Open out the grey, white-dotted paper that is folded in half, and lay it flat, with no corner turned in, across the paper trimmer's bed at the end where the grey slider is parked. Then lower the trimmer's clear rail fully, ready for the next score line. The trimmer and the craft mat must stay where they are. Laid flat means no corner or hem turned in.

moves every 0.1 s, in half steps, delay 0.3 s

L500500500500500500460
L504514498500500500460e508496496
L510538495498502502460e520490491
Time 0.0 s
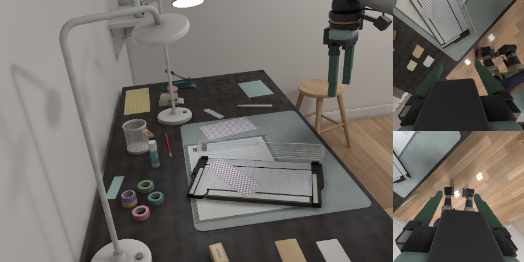C527 R623580555500600500564500577080e685531589 L579588459501600500563499578080e619545403

L508564496494504506460e515498489
L496586496491508513460
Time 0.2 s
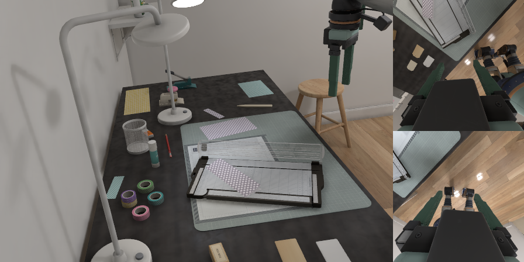C527 R623580555500600500564500577080e685531589 L579589459501600500563499578069e619545403

L474592506487512515460
L451584517483514517462
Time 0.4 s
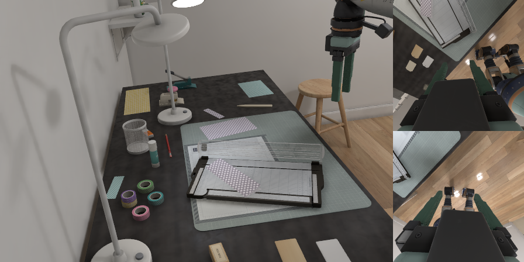C527 R623580555500600499564500577080e685531589 L580594458499600499564501577051e621544402

L445564521485512517500
L455538515491506513500
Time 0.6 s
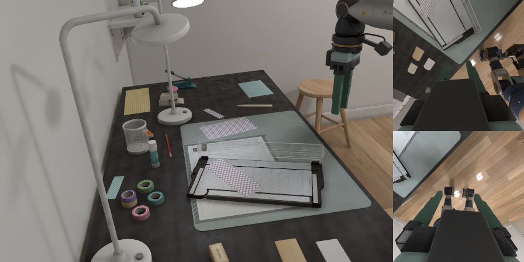C527 R623579555500600499564500577080e685531589 L579604458494600495567508574033e622545401

L463522510494504508500
L465520512494504508500
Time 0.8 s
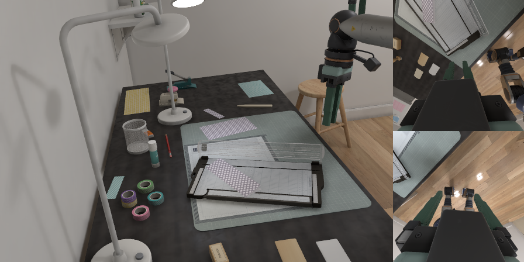C527 R623580555500600499564500577080e685531589 L573613461488599489570517570015e616551403

L465520516494506508500
L449526521493508510500e477434555
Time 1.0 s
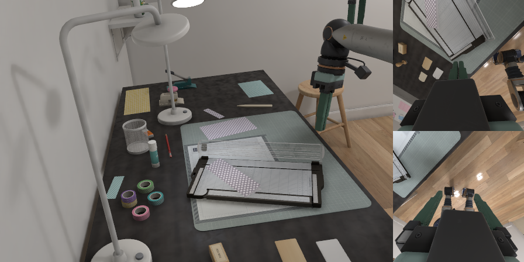C527 R623580555500600500564500577080e685531589 L569616462484598486570521568000e611557406

L426534528491510513500e465436580
L412540535489510515500
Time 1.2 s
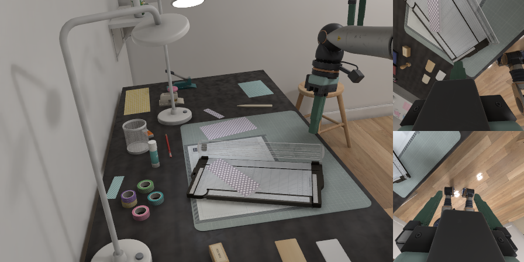C527 R623580555500600500564500577080e685531589 L565619463480597484571525566000e610552409

L410544537487512517500
L412548535487512519500
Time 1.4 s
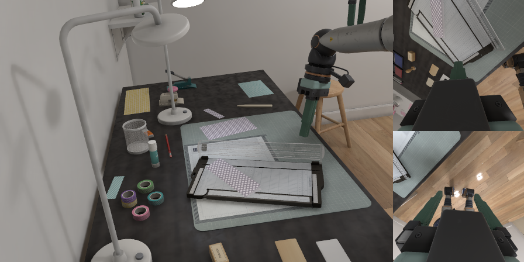C527 R623580555500600500564500577080e685531589 L558622465476595481572531563000e607545415

L416552533487512519500
L424564528489512517500
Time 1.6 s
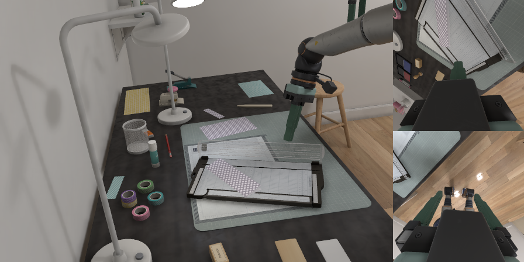C527 R623580555500600500564500577080e685531589 L548627469470593477572538558000e602540426

L437576524491510513500
L457572515494506508500
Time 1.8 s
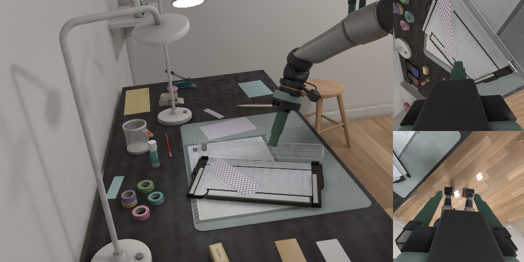C527 R623580555500600500564500577080e685531589 L539632473463589474572545553000e597540437

L478560507e492516567
L492534500e499494558
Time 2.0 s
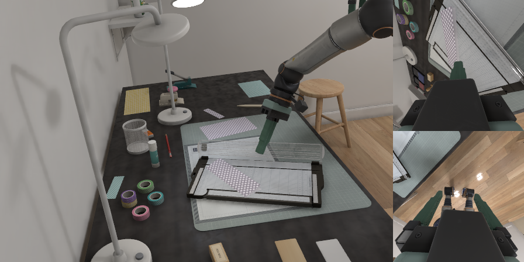C527 R623580555500600500564500577080e685531589 L531640476457586471572551547000e593544447

L496508500e502492528
hold
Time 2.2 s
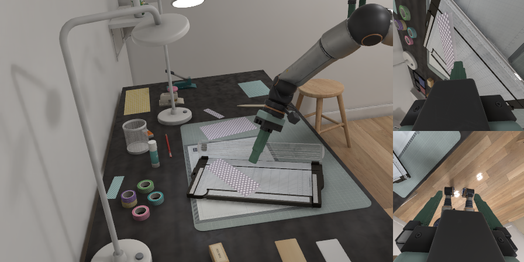C527 R623580555500600500564500577080e685531589 L527648477455584471571554545000e590549454

L500500498
hold
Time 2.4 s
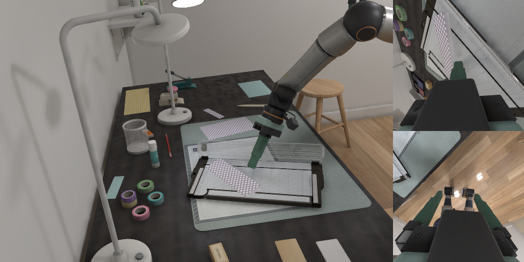C527 R623579555500600499564500577080e685531589 L527651477454584471571554545000e590549461

hold
R500504500e500506500 Le502502498
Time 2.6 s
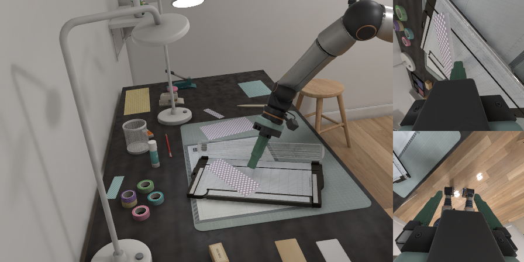C527 R623580555500600500564500577080e685531589 L527651477454584471571554545000e590548462

R500510500e500512500
R500514500e500514500 L500498498e504504494
R500518500e500518500 Le504506494
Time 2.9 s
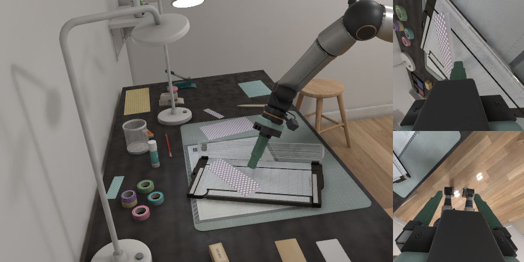C527 R623580555500600499564500577080e685531589 L527651477454584471571554545000e590548461

R500522500e500522500 Le504508492
R500526500e500526500 Le506510492
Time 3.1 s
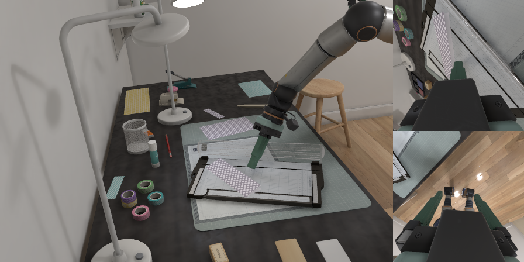C527 R623581555500600499564500577080e685532589 L527651477454584471571554545000e590549461

R500530500e500530500 Le505512490
R500532500e500532500 L500498500e507514488
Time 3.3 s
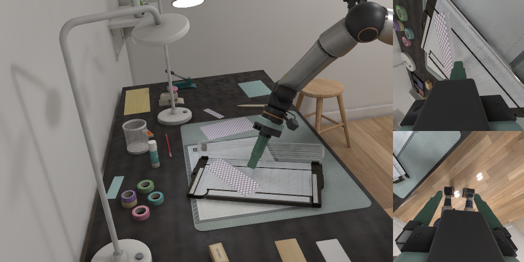C527 R623583555500600499564500577080e685534589 L527650477454584471571554545000e591549460

R500534500e500536500 Le507516488
R500538500e500538500 Le509518489
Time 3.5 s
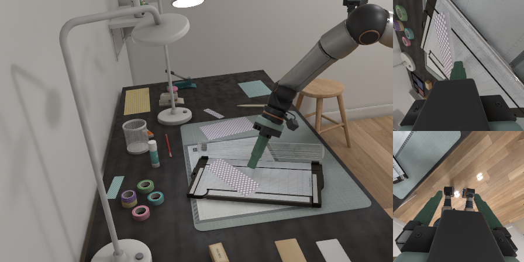C527 R623587555500600499564500577080e685537589 L527651477454584471571554545000e591550459

R500540500e500540500 Le509518487
R500540500e500540500 Le509520487
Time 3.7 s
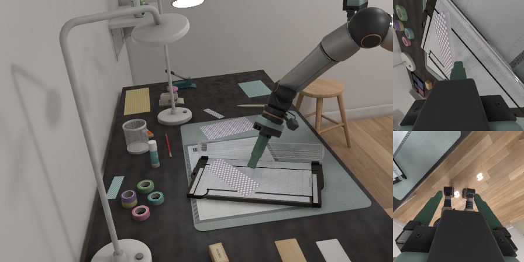C527 R623590555500600499564500577080e685541589 L526650477454584471571554545000e592552458

R500542500e500540500 Le509520487
R500544500e500542500 Le509520489
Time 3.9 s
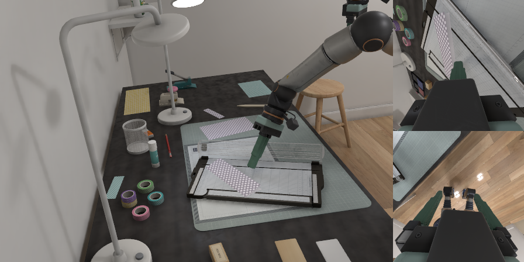C527 R623595555500600499564500577080e685545589 L527650477454584471571554545000e593554457

R500544500e500542502 Le509522489
R500544500e500542502 Le509522489
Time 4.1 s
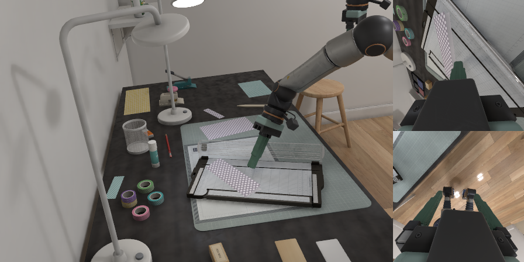C527 R623599555500600500564500577080e685550589 L526650477454584471571554545000e594556455

R500542500e500540500 Le509522489
R500542500e500540500 Le509524489
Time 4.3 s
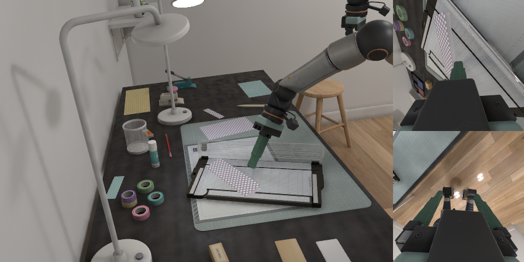C527 R623604555500600500564500577080e685554589 L526650477454584471571554545000e595558454

R500540500e500540500 L500500498e510524491
R500538500e500540500 Le510524491
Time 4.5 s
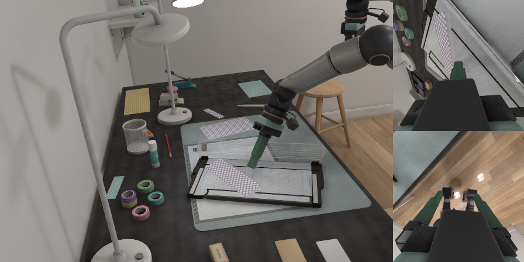C527 R623609555500600499564500577080e685559589 L527650477454584471571554545000e596561452

R500534500e500538498 Le510526493
R500530500e500536496 Le510526493
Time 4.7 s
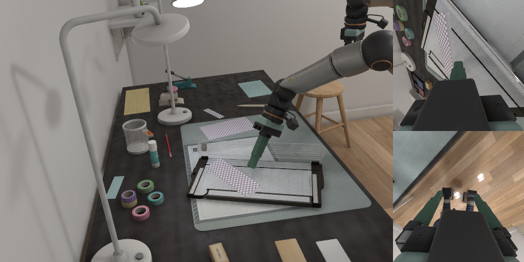C527 R623614555500600499564500577080e685563589 L527650477454584471571554545000e597563451

R500526500e500532498 Le508524496
R500524500e500526498 Le506518496
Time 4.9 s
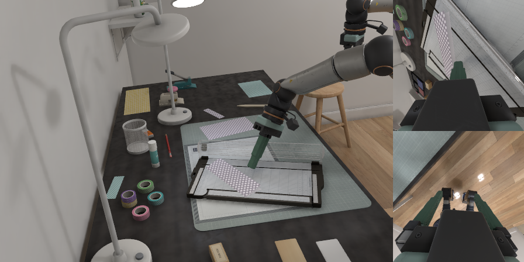C527 R623618555500600499564500577080e685568589 L527651477455584471571554545000e598566450

R500520500e500520500 Le504514498
R500516500e500514500 Le504512500
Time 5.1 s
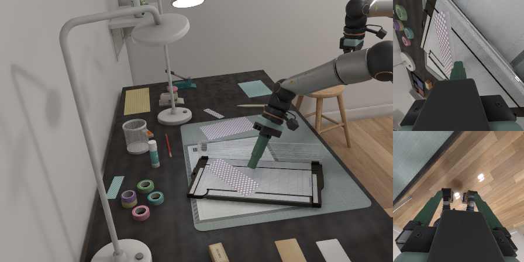C527 R623621555500600500564500577080e685572589 L527651477455584471571554545000e600569449

R500512500e500510500 L500502500
R500508500e500506500
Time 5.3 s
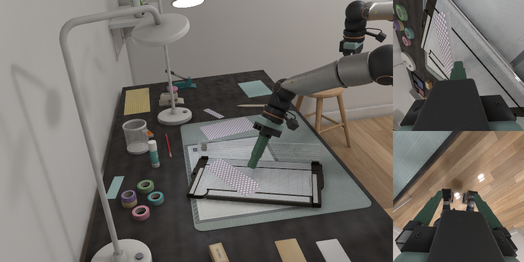C527 R623624555500600500564500577080e685575589 L526650477455584471571554545000e600571449

hold
hold
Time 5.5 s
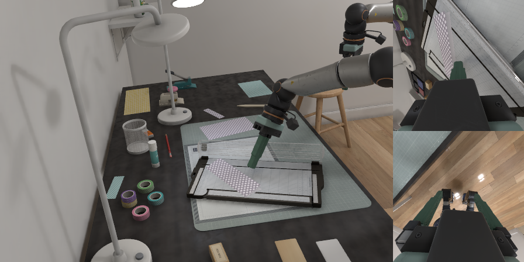C527 R623625555500600500564500577080e685577589 L526650477454584471571554545000e601572448

hold
R500500500 L500502500
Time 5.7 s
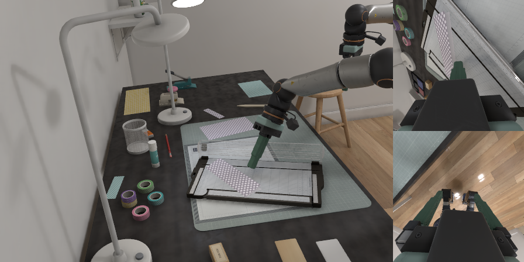C527 R623626555500600500564500577080e685577589 L526651477454584471571554545000e601573448

L498506498498498502500
L496510498e494512496
L496512496e492516492
L496510496e494512492
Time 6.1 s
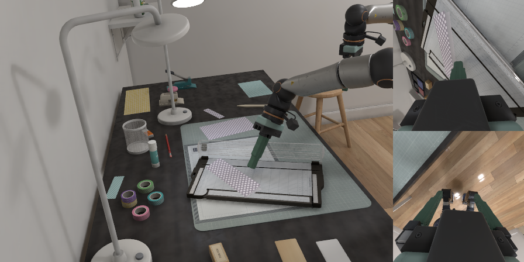C527 R623626555500600500564500577080e685577589 L526651477454584471571554545000e601573448

L496510498500498500500e494510494
L498512498e494512496
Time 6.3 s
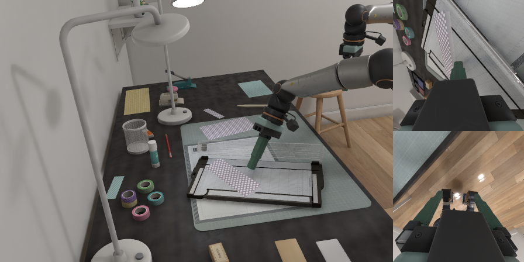C527 R623626555500600499564500577080e685577589 L526652477454584470570555545000e600574448

L500512498e494512494
L500510500e494512492
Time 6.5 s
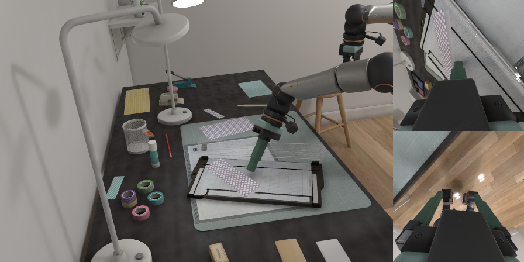C527 R623626555500600499564500577080e685577589 L526653476454584470570555546000e600575448

L500510500e494514492
L500512500
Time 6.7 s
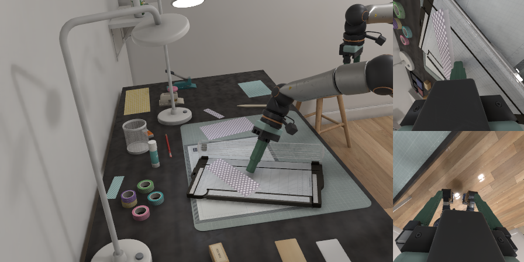C527 R623626555500600499564500577080e685577589 L525654476454584469570555546000e599576447

L500500500e502496502
hold
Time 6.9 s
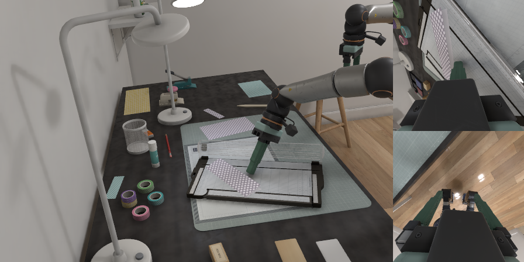C527 R623626555500600499564500577080e685577589 L525655476454584469570555546000e598578446

hold
hold
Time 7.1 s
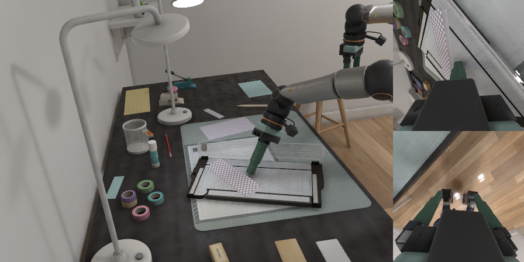C527 R623626555500600499564500577080e685577589 L525655476454583469569556546000e598579446

hold
hold
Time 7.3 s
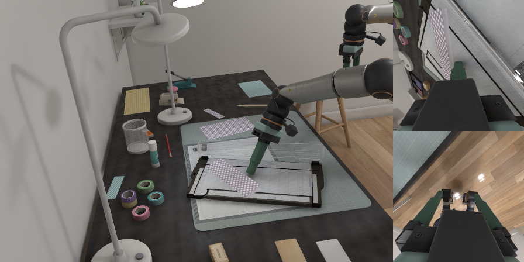C527 R623626555500600499564500577080e685577589 L525655476454583469570555546000e598578446

L492498494
L483496491
L481498487
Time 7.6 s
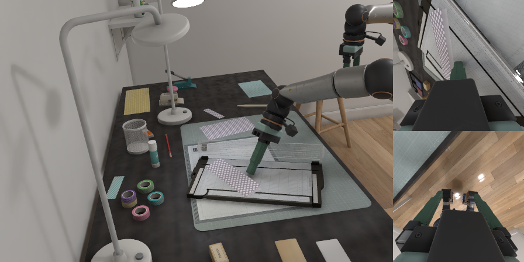C527 R623626555500600499564500577080e685577589 L525655476454584469570555546000e598578446

L481500487
L479500487
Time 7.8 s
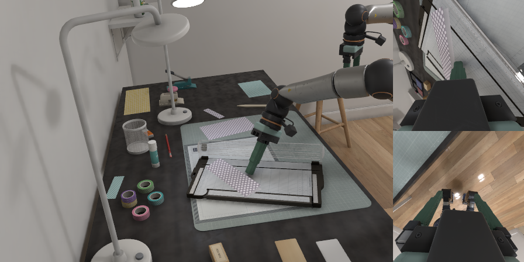C527 R623626555500600499564500577080e685577589 L524655475454583469570555546000e598578446

L479500487
L479500485
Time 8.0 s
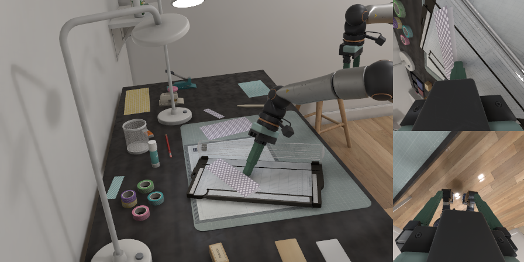C527 R623626555500600499564500577080e685577589 L522654474454584469570555546000e598579446

L481502487
L488506493
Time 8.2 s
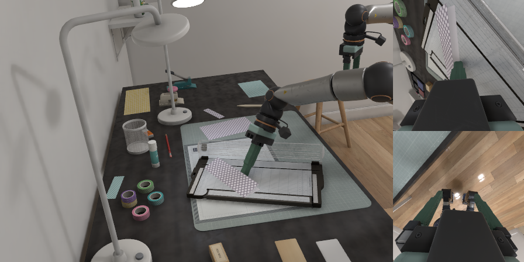C527 R623626555500600499564500577080e685577589 L520654472454584469570555546000e597580446

L494510496502500498500
L498512498507500490500
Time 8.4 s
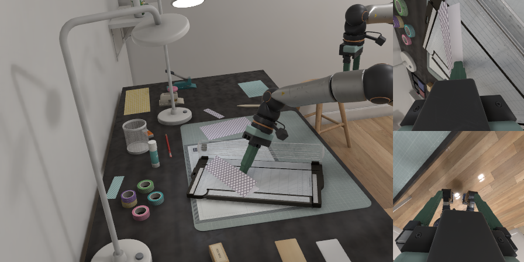C527 R623626555500600499564500577080e685577589 L518654471454584469570555546000e597581446

L498512498513500479500
R498500500 L498514498516500473500
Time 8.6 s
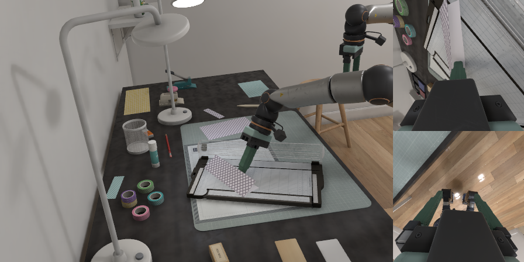C527 R623626555500600499564500577080e685577589 L517655470454584470570555546000e596581446

L500514498518500471500
L500514498518500471500
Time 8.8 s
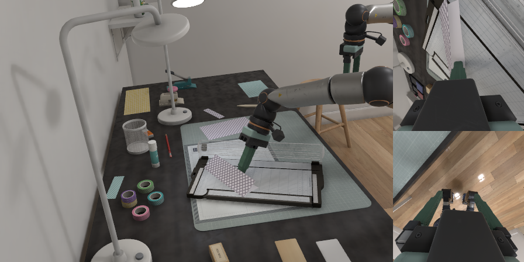C527 R623626555500600499564500577080e685577589 L516655470459587473572550548000e596582446

L500514498516502473500
L500512500509502483500
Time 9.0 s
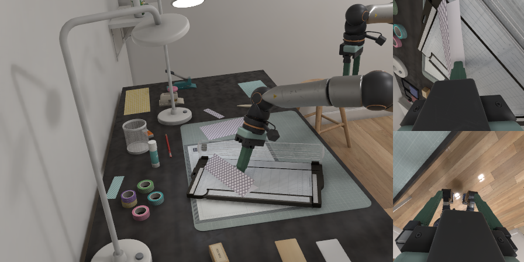C527 R623626555500600499564500577080e685577589 L516655470468592479577539551000e595585446

L500512500504500494500
hold
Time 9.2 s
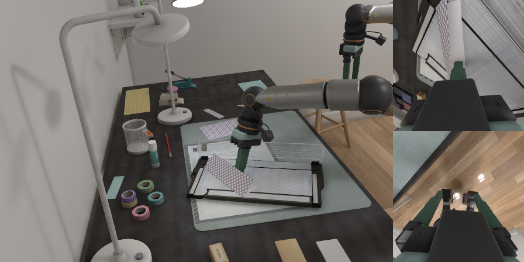C527 R623626555500600499564500577080e685577589 L516655470477596485580527553000e593588447

L502510498500500498500
hold
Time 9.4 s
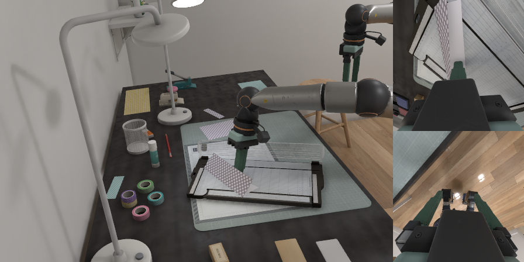C527 R623626555500600499564500577080e685577589 L516655470481598488582522553000e592590449

hold
L512510495
L524510493500500498500
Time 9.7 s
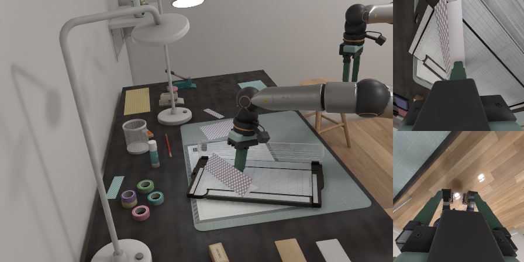C527 R623626555500600499564500577080e685577589 L516655470482598488582522554000e592590449

L535508490
L541508488
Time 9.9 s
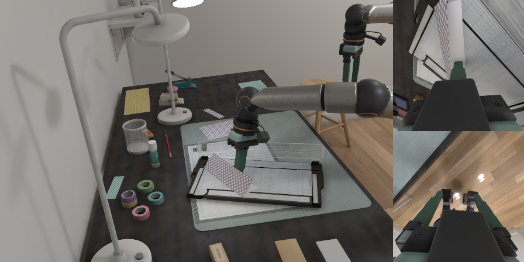C527 R623626555500600499564500577080e685577589 L516655470482598488582522554000e592590449

L537508488
L528508492
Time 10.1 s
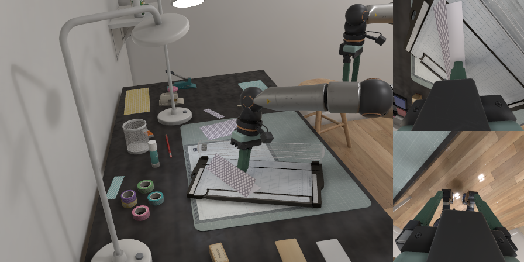C527 R623626555500600499564500577080e685577589 L519656469482598489582521554000e593589446

L516508495
hold
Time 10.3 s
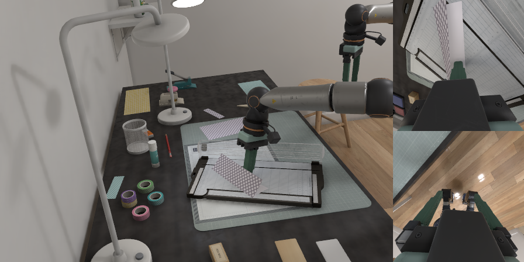C527 R623626555500600499564500577080e685577589 L523656468482598489582521554000e595587441

hold
hold
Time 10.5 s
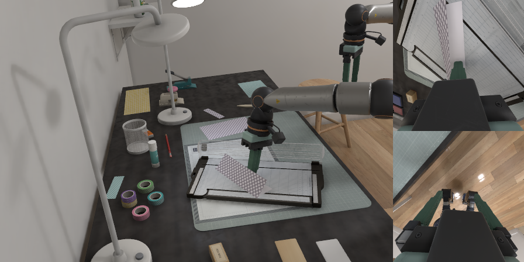C527 R623626555500600499564500577080e685577589 L526656468482598489582521554000e596586438

L496506492500500498540
L487504487500500496540
L483502485498500498540
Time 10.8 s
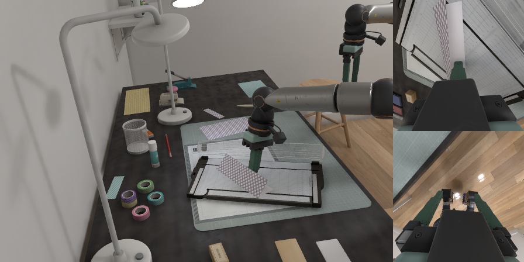C527 R623626555500600499564500577080e685577589 L526656468482598489582521554000e596586437

L485504487498500498540
L487504489502498496540
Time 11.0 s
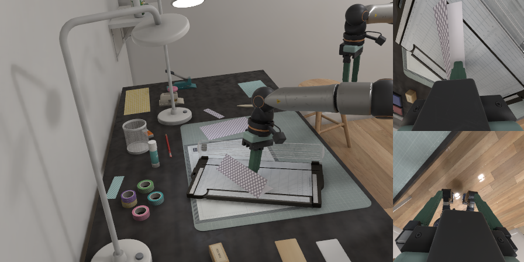C527 R623626555500600499564500577080e685577589 L526656467483598489582521554000e596587437

L487506489504500492535
L489510491507500488500
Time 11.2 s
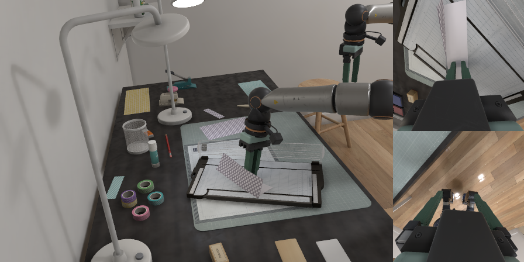C527 R623626555500600499564500577080e685577589 L524655466483598489582520554016e596587439

L492514492509500483500
L496516494511500479500
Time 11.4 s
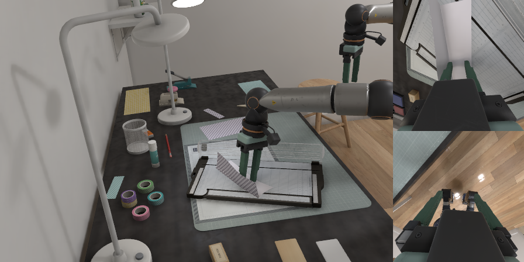C527 R623626555500600499564500577080e685577589 L522655465485598489582519554034e595588440

L498518498511502481500
L498514498505510490500e490520535
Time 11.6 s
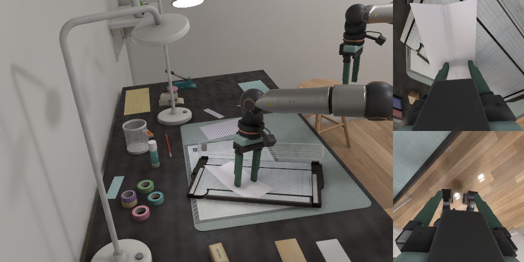C527 R623626555500600499564500577080e685577589 L521655464489599492583514555052e593590442

L500510496500518498500
L500510494500528500500
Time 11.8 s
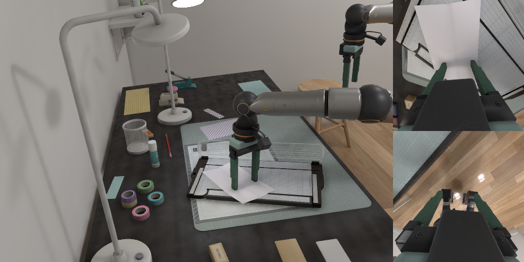C527 R623626555500600500564500577080e685577589 L520656463496600497583505555060e591594447

L500510492500536498500
L499510490500538498500
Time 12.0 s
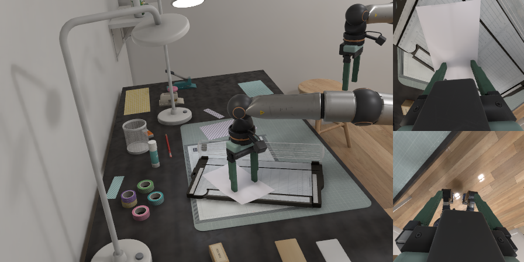C527 R623625555500600500564500577080e685577589 L520656463501600500585500553060e590596451

L502510492500538498500
L502510492500538498500
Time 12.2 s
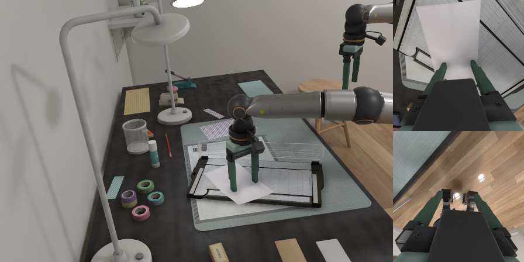C527 R623626555500600500564500577080e685577589 L520656463500600500590500544060e590596450

L502510494500540498500
L502510494498540498500
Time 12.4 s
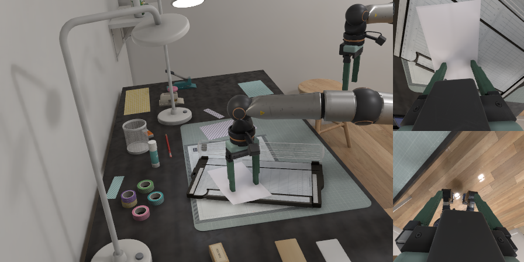C527 R623626555500600499564500577080e685577589 L520656462500600500595500531060e590596450

L502510498498540498500
L500510506500538498500
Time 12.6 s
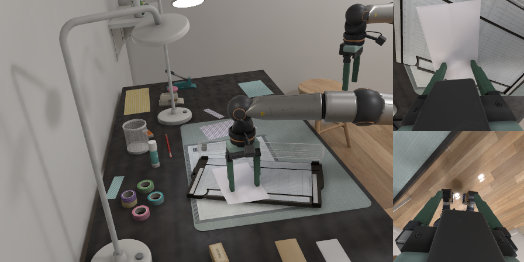C527 R623626555500600499564500577080e685577589 L520656461500600500598500518060e590596450

L501510514500536498500
L504510528500526500500
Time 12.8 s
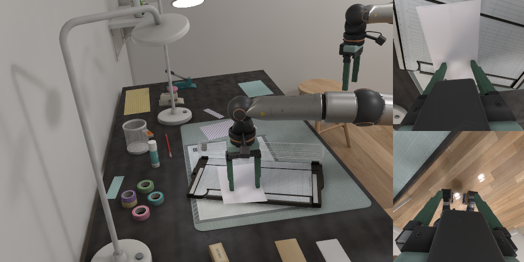C527 R623626555500600499564500577080e685577589 L520656460500600499600500503060e590596449

L504510542500514500500
L503510548e496496532
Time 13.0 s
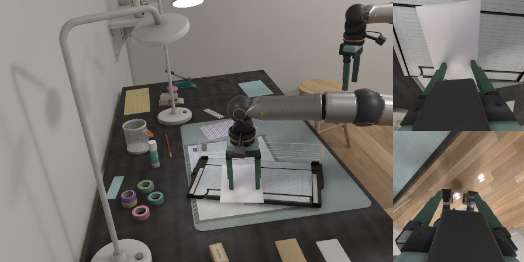C527 R623626555500600499564500577080e685577589 L520656461500600499599500488060e590597450

L501510548e500494536
L494508540500500504500e499496524
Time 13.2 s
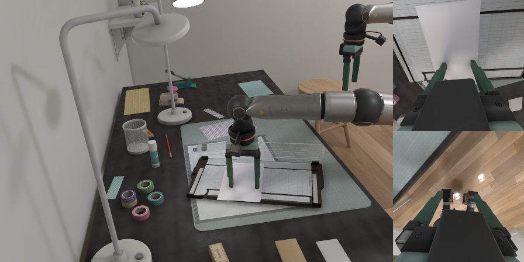C527 R623626555500600499564500577080e685577589 L520656463500600499598500478060e590596450

L486506531502500508500e501496514
L473504522505500514500
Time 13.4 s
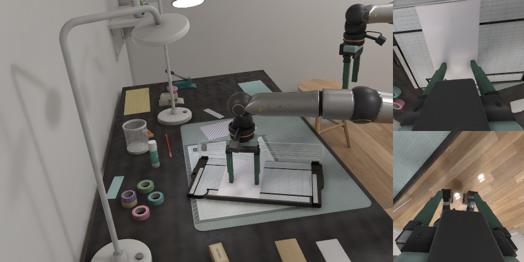C527 R623626555500600500564500577080e685577589 L520656468500600499597500476060e590595454

L463504514505500518500
L459502510505500520500
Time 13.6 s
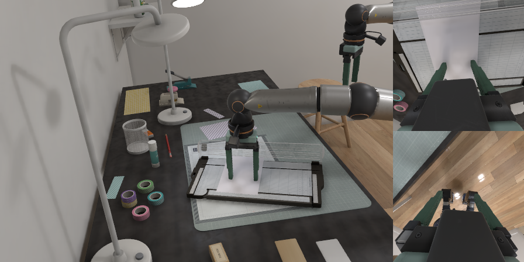C527 R623626555500600499564500577080e685577589 L520656472499600499597501476060e590595457

L459502510505500520500
L466504508505500518500
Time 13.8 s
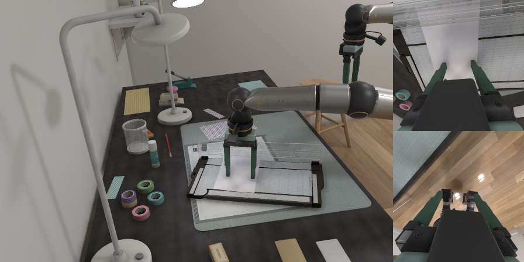C527 R623626555500600499564500577080e685577589 L517655475494600501597506476060e590594458

L476506503503500514500
L484508501
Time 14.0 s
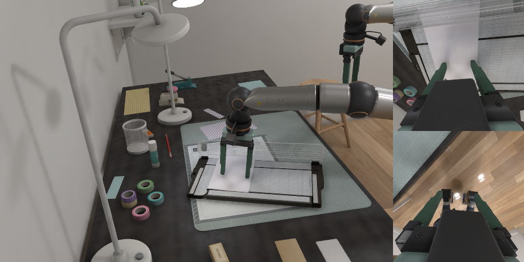C527 R623626555500600500564500577080e685577589 L513655476488599502596512476060e590595458

hold
hold
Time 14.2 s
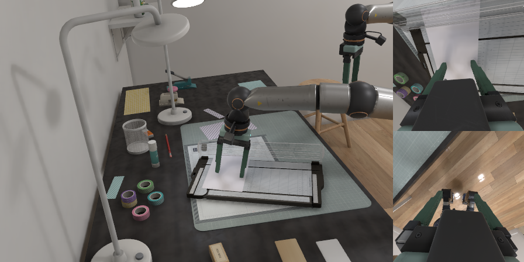C527 R623626555500600499564500577080e685577589 L510654477482598504595519476060e590594457

hold
L498488502
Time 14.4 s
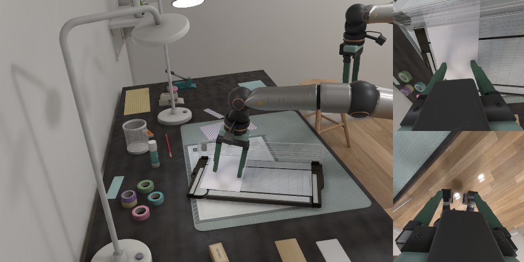C527 R623626555500600499564500577080e685577589 L509654477479598504595521476060e590594457

L500462502500496502500
L508436508502480500500
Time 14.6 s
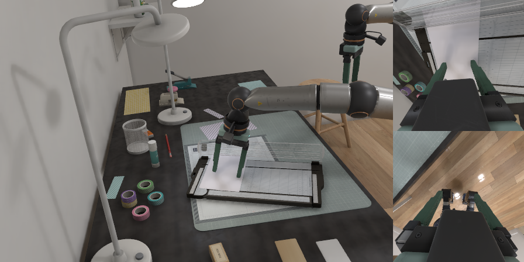C527 R623626555500600499564500577080e685577589 L508654477479598504595521476060e590594457

L519428511504464496500
L525440515504454494500
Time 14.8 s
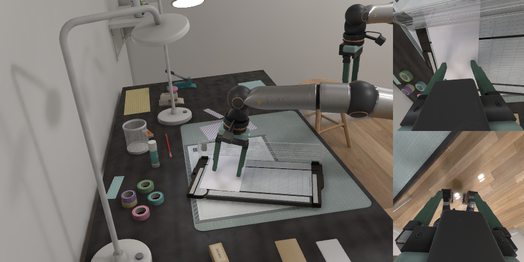C527 R623626555500600499564500577080e685577589 L508652477479598504595521477060e590594457

L527454516504450494500
L531466520504448492500
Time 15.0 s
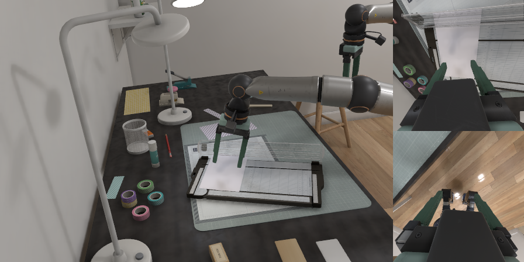C527 R623626555500600499564500577080e685577589 L510644478479598503597521487060e591591458

L535472522504446492500
L537478524504446492500
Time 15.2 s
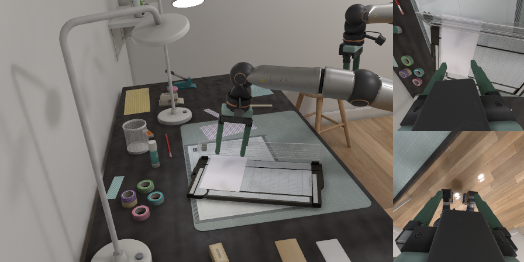C527 R623626555500600499564500577080e685577589 L513638480481598501598519505060e592588460

L539484522506448494500
L539492524506448494500e507482486
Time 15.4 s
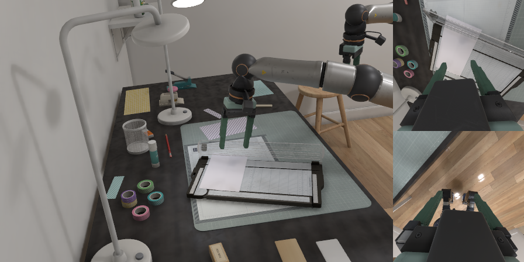C527 R623626555500600499564500577080e685577589 L516634482484599499595516525060e593585462

L539496524504446492500e504494492
R500500500 L540504526504446492500
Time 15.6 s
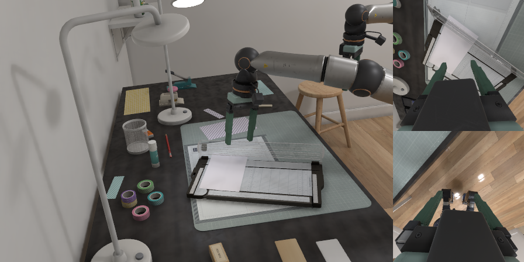C527 R623626555500600499564500577080e685577589 L520632485487599498589513544060e594583462

L540508526506446494500
L537512524506446492500e501498488
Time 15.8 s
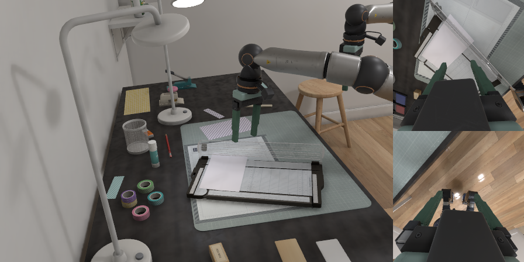C527 R623626555500600500564500577080e685577589 L525631488490599497578510561060e596580461

L533518524506446492500e499500490
L533532522504450492500e501502488
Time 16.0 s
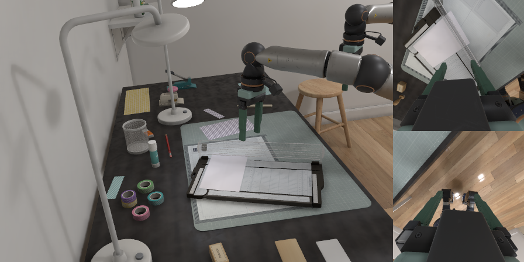C527 R623626555500600499564500577080e685577589 L529632490493600497564507576060e596579460

L533542520504458494500e497508480
L523546515504474496500e495512480
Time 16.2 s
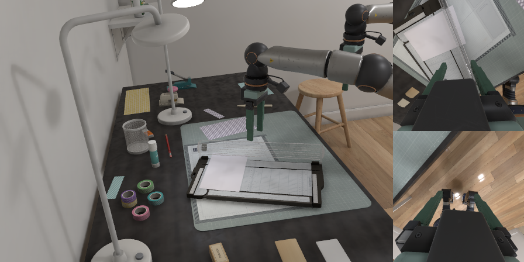C527 R623626555500600499564500577080e685577589 L533633493496600498547504588060e596579458

L510540507e495512486
L504524504
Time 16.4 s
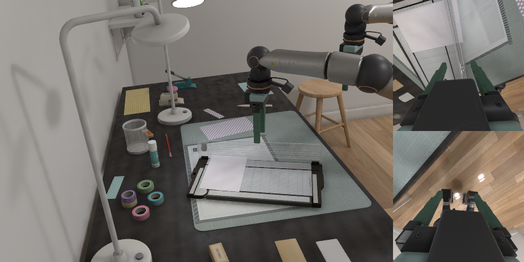C527 R623626555500600499564500577080e685577589 L537637496499600498531502595060e596578457

L500508502
hold
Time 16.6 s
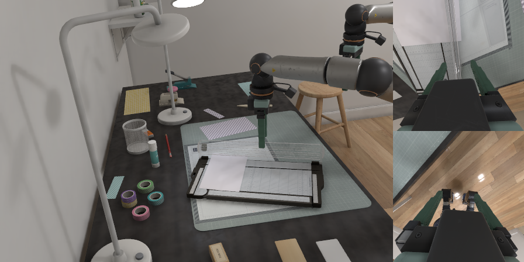C527 R623626555500600499564500577080e685577589 L539642497500600499523500597060e596580455

hold
L500502496500500500462
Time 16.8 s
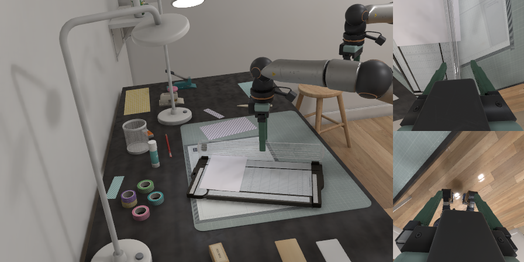C527 R623626555500600499564500577080e685577589 L539644497500600500523500597060e595581454

L500502492
L499500486504500500500
L497498482508500500500
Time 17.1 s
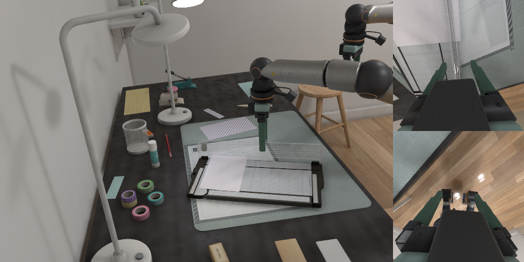C527 R623626555500600499564500577080e685577589 L539644497500600500523500597060e595581454

L495498478514500497500
L493500476520500495500
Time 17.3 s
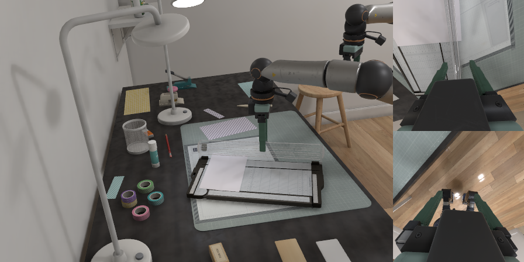C527 R623626555500600499564500577080e685577589 L539644497500600500523500597050e595581454

L492500474524500495500
L492500472526500494500
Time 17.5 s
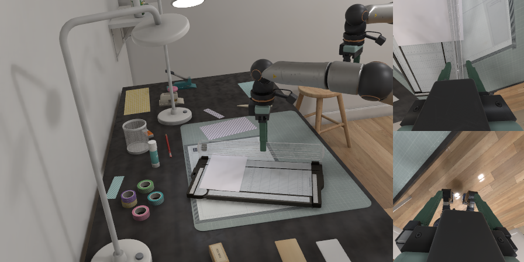C527 R623626555500600499564500577080e685577589 L539644495500600503523497597033e596581451

L492500474530500492500
L492502474532500492500
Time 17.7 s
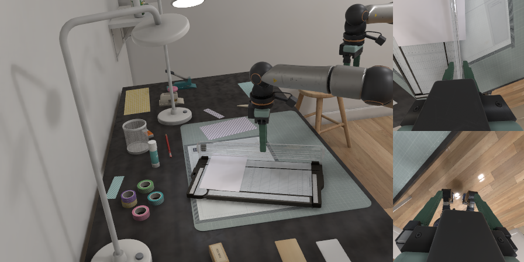C527 R623626555500600499564500577080e685577589 L538644492502599510523490597022e596583446

L495508476530500492500
L495516478530500492500
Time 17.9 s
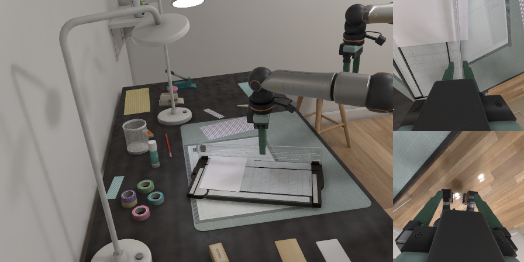C527 R623626555500600499564500577080e685577589 L537644489504598520523480595022e596585441

L495522480530502492500
L497522484528500492500
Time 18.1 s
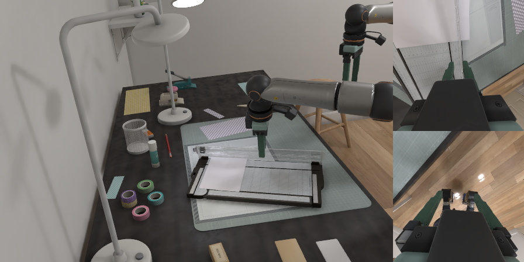C527 R623626555500600499564500577080e685577589 L536644486507595532522468592022e596589436

L497520490522500495500
L498518492518500497500
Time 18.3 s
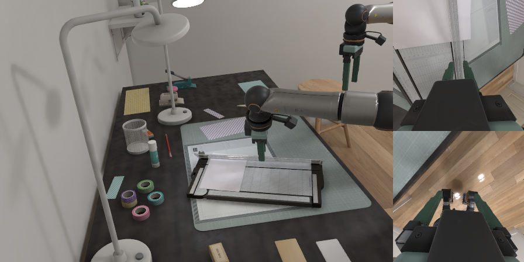C527 R623626555500600499564500577080e685577589 L536646484510590542521457588022e596592432

L498514494512500497500
L500512496506500498500
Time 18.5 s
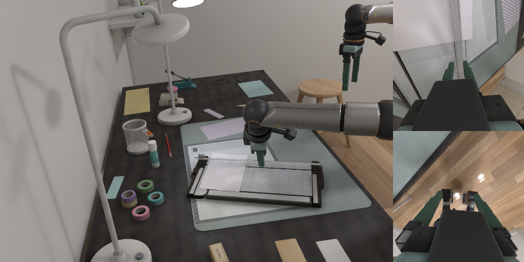C527 R623626555500600499564500577080e685577589 L535649482512585551520447583022e596596429

L500508498
L500504496
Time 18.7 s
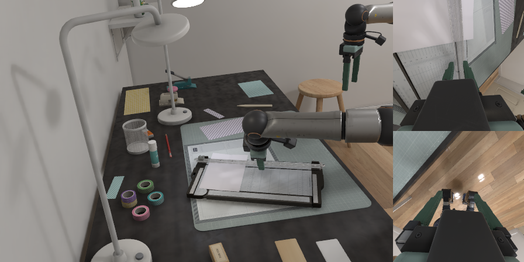C527 R623626555500600499564500577080e685577589 L535650481513581557519441579022e596599428

L498502494
L498500494
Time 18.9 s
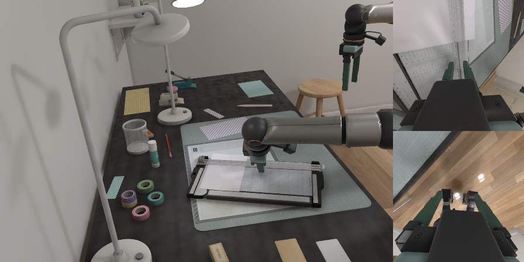C527 R623626555500600499564500577080e685577589 L535652480514579559519439577022e596600428

L500500496
L500500496
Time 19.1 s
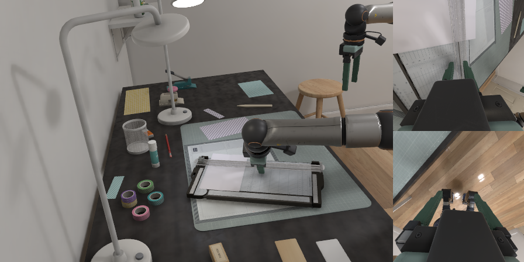C527 R623626555500600499564500577080e685577589 L535652480514579559519439577022e596600428

L498500494
L498500492
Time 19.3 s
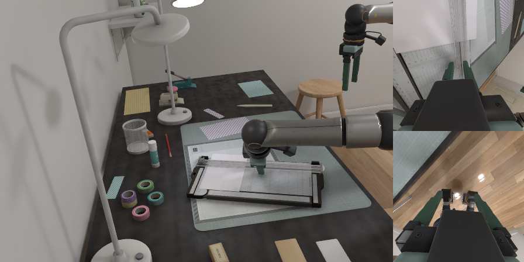C527 R623626555500600499564500577080e685577589 L535653479514579559519439577022e596600428

L497496488
L497492484
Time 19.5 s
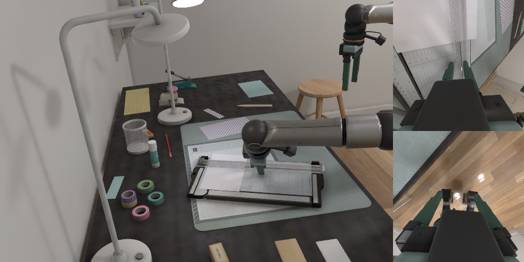C527 R623626555500600499564500577080e685577589 L535653479514579559519439577022e596600428

L497494490
hold
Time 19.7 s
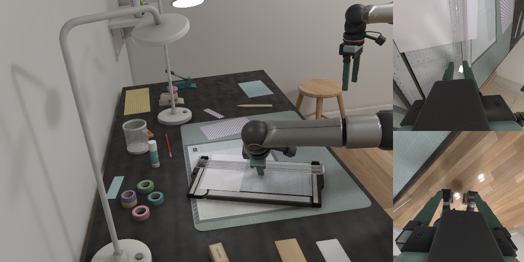C527 R623626555500600499564500577080e685577589 L534652478514579559519439577022e596600428

L500500500
hold
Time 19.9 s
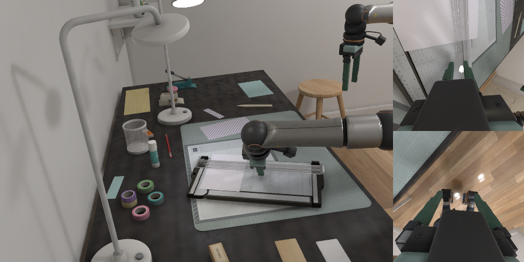C527 R623626555500600499564500577080e685577589 L534652476514579559519439577022e596600428

L500496498500500500540
L500478492496500502540
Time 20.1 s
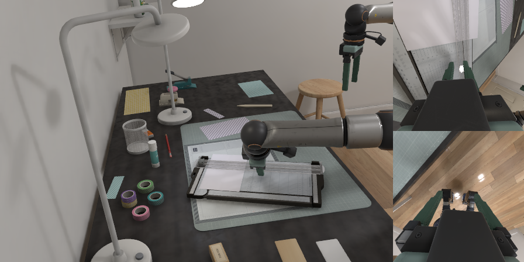C527 R623626555500600499564500577080e685577589 L534651476514579559519439577022e596600428

L499458486488500503540
L507438476480500503540
L514424467474500506538
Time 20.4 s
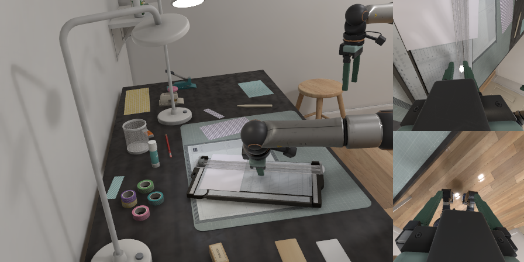C527 R623626555500600499564500577080e685577589 L534651476514579559519439577024e596600428

L524418461474500508500
L532422458474500506500
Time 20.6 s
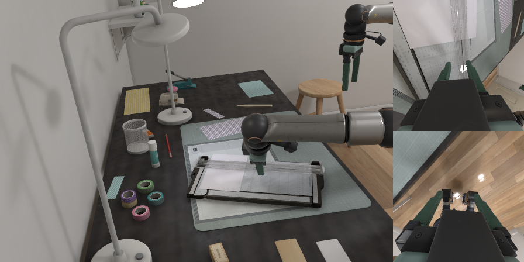C527 R623626555500600500564500577080e685577589 L534647474513582556519442579042e596598428

L541428456474500506500
L546434457476500505500
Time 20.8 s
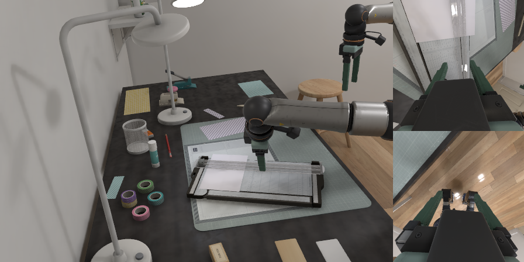C527 R623626555500600499564500577080e685577589 L535638471511587548520450584060e598593427

L540452464482500503500
L529470476488500501500
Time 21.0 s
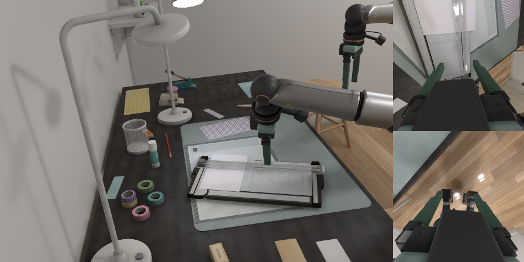C527 R623626555500600499564500577080e685577589 L539629466509591540521459589078e601589425

L515486487492502500500
hold
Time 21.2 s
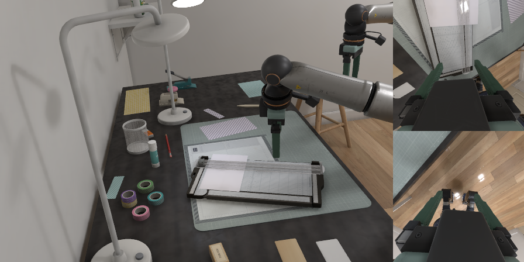C527 R623626555500600499564500577080e685577589 L544622461507595531522468592080e604586421

hold
hold
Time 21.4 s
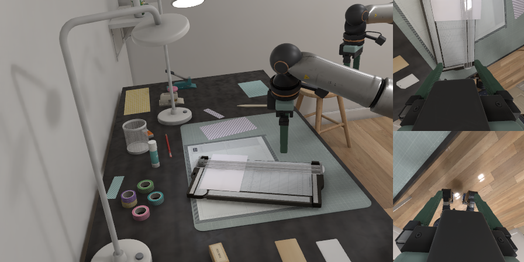C527 R623626555500600499564500577080e685577589 L547618459506596527522473594080e606585419

hold
hold
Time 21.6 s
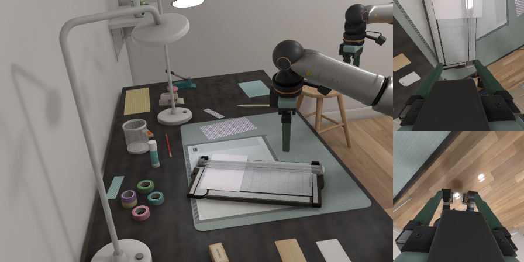C527 R623626555500600499564500577080e685577589 L548618458506597525523474594080e606585419

hold
hold
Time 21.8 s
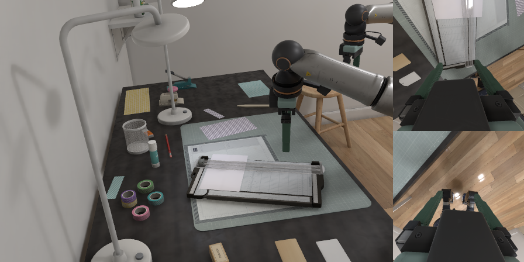C527 R623626555500600499564500577080e685577589 L548618458506597525523474594080e606585419

hold
hold
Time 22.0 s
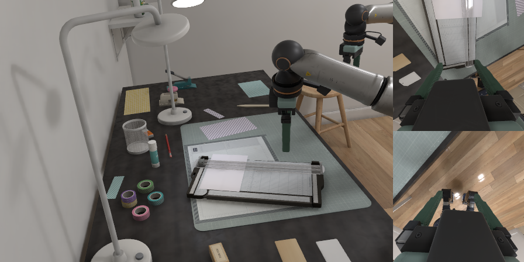C527 R623626555500600499564500577080e685577589 L548618458506597525523474594080e606585419

hold
hold
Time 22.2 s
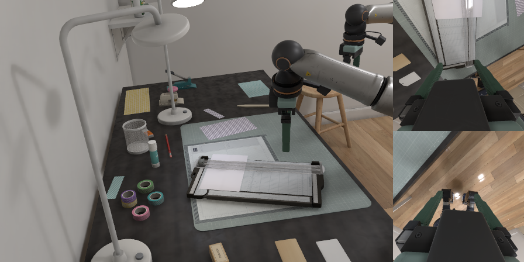C527 R623626555500600499564500577080e685577589 L548618458506597525523474594080e606585419

hold
hold
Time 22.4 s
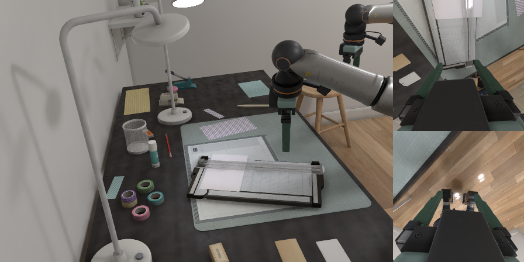C527 R623626555500600499564500577080e685577589 L548618458506597525523474594080e606585419

done
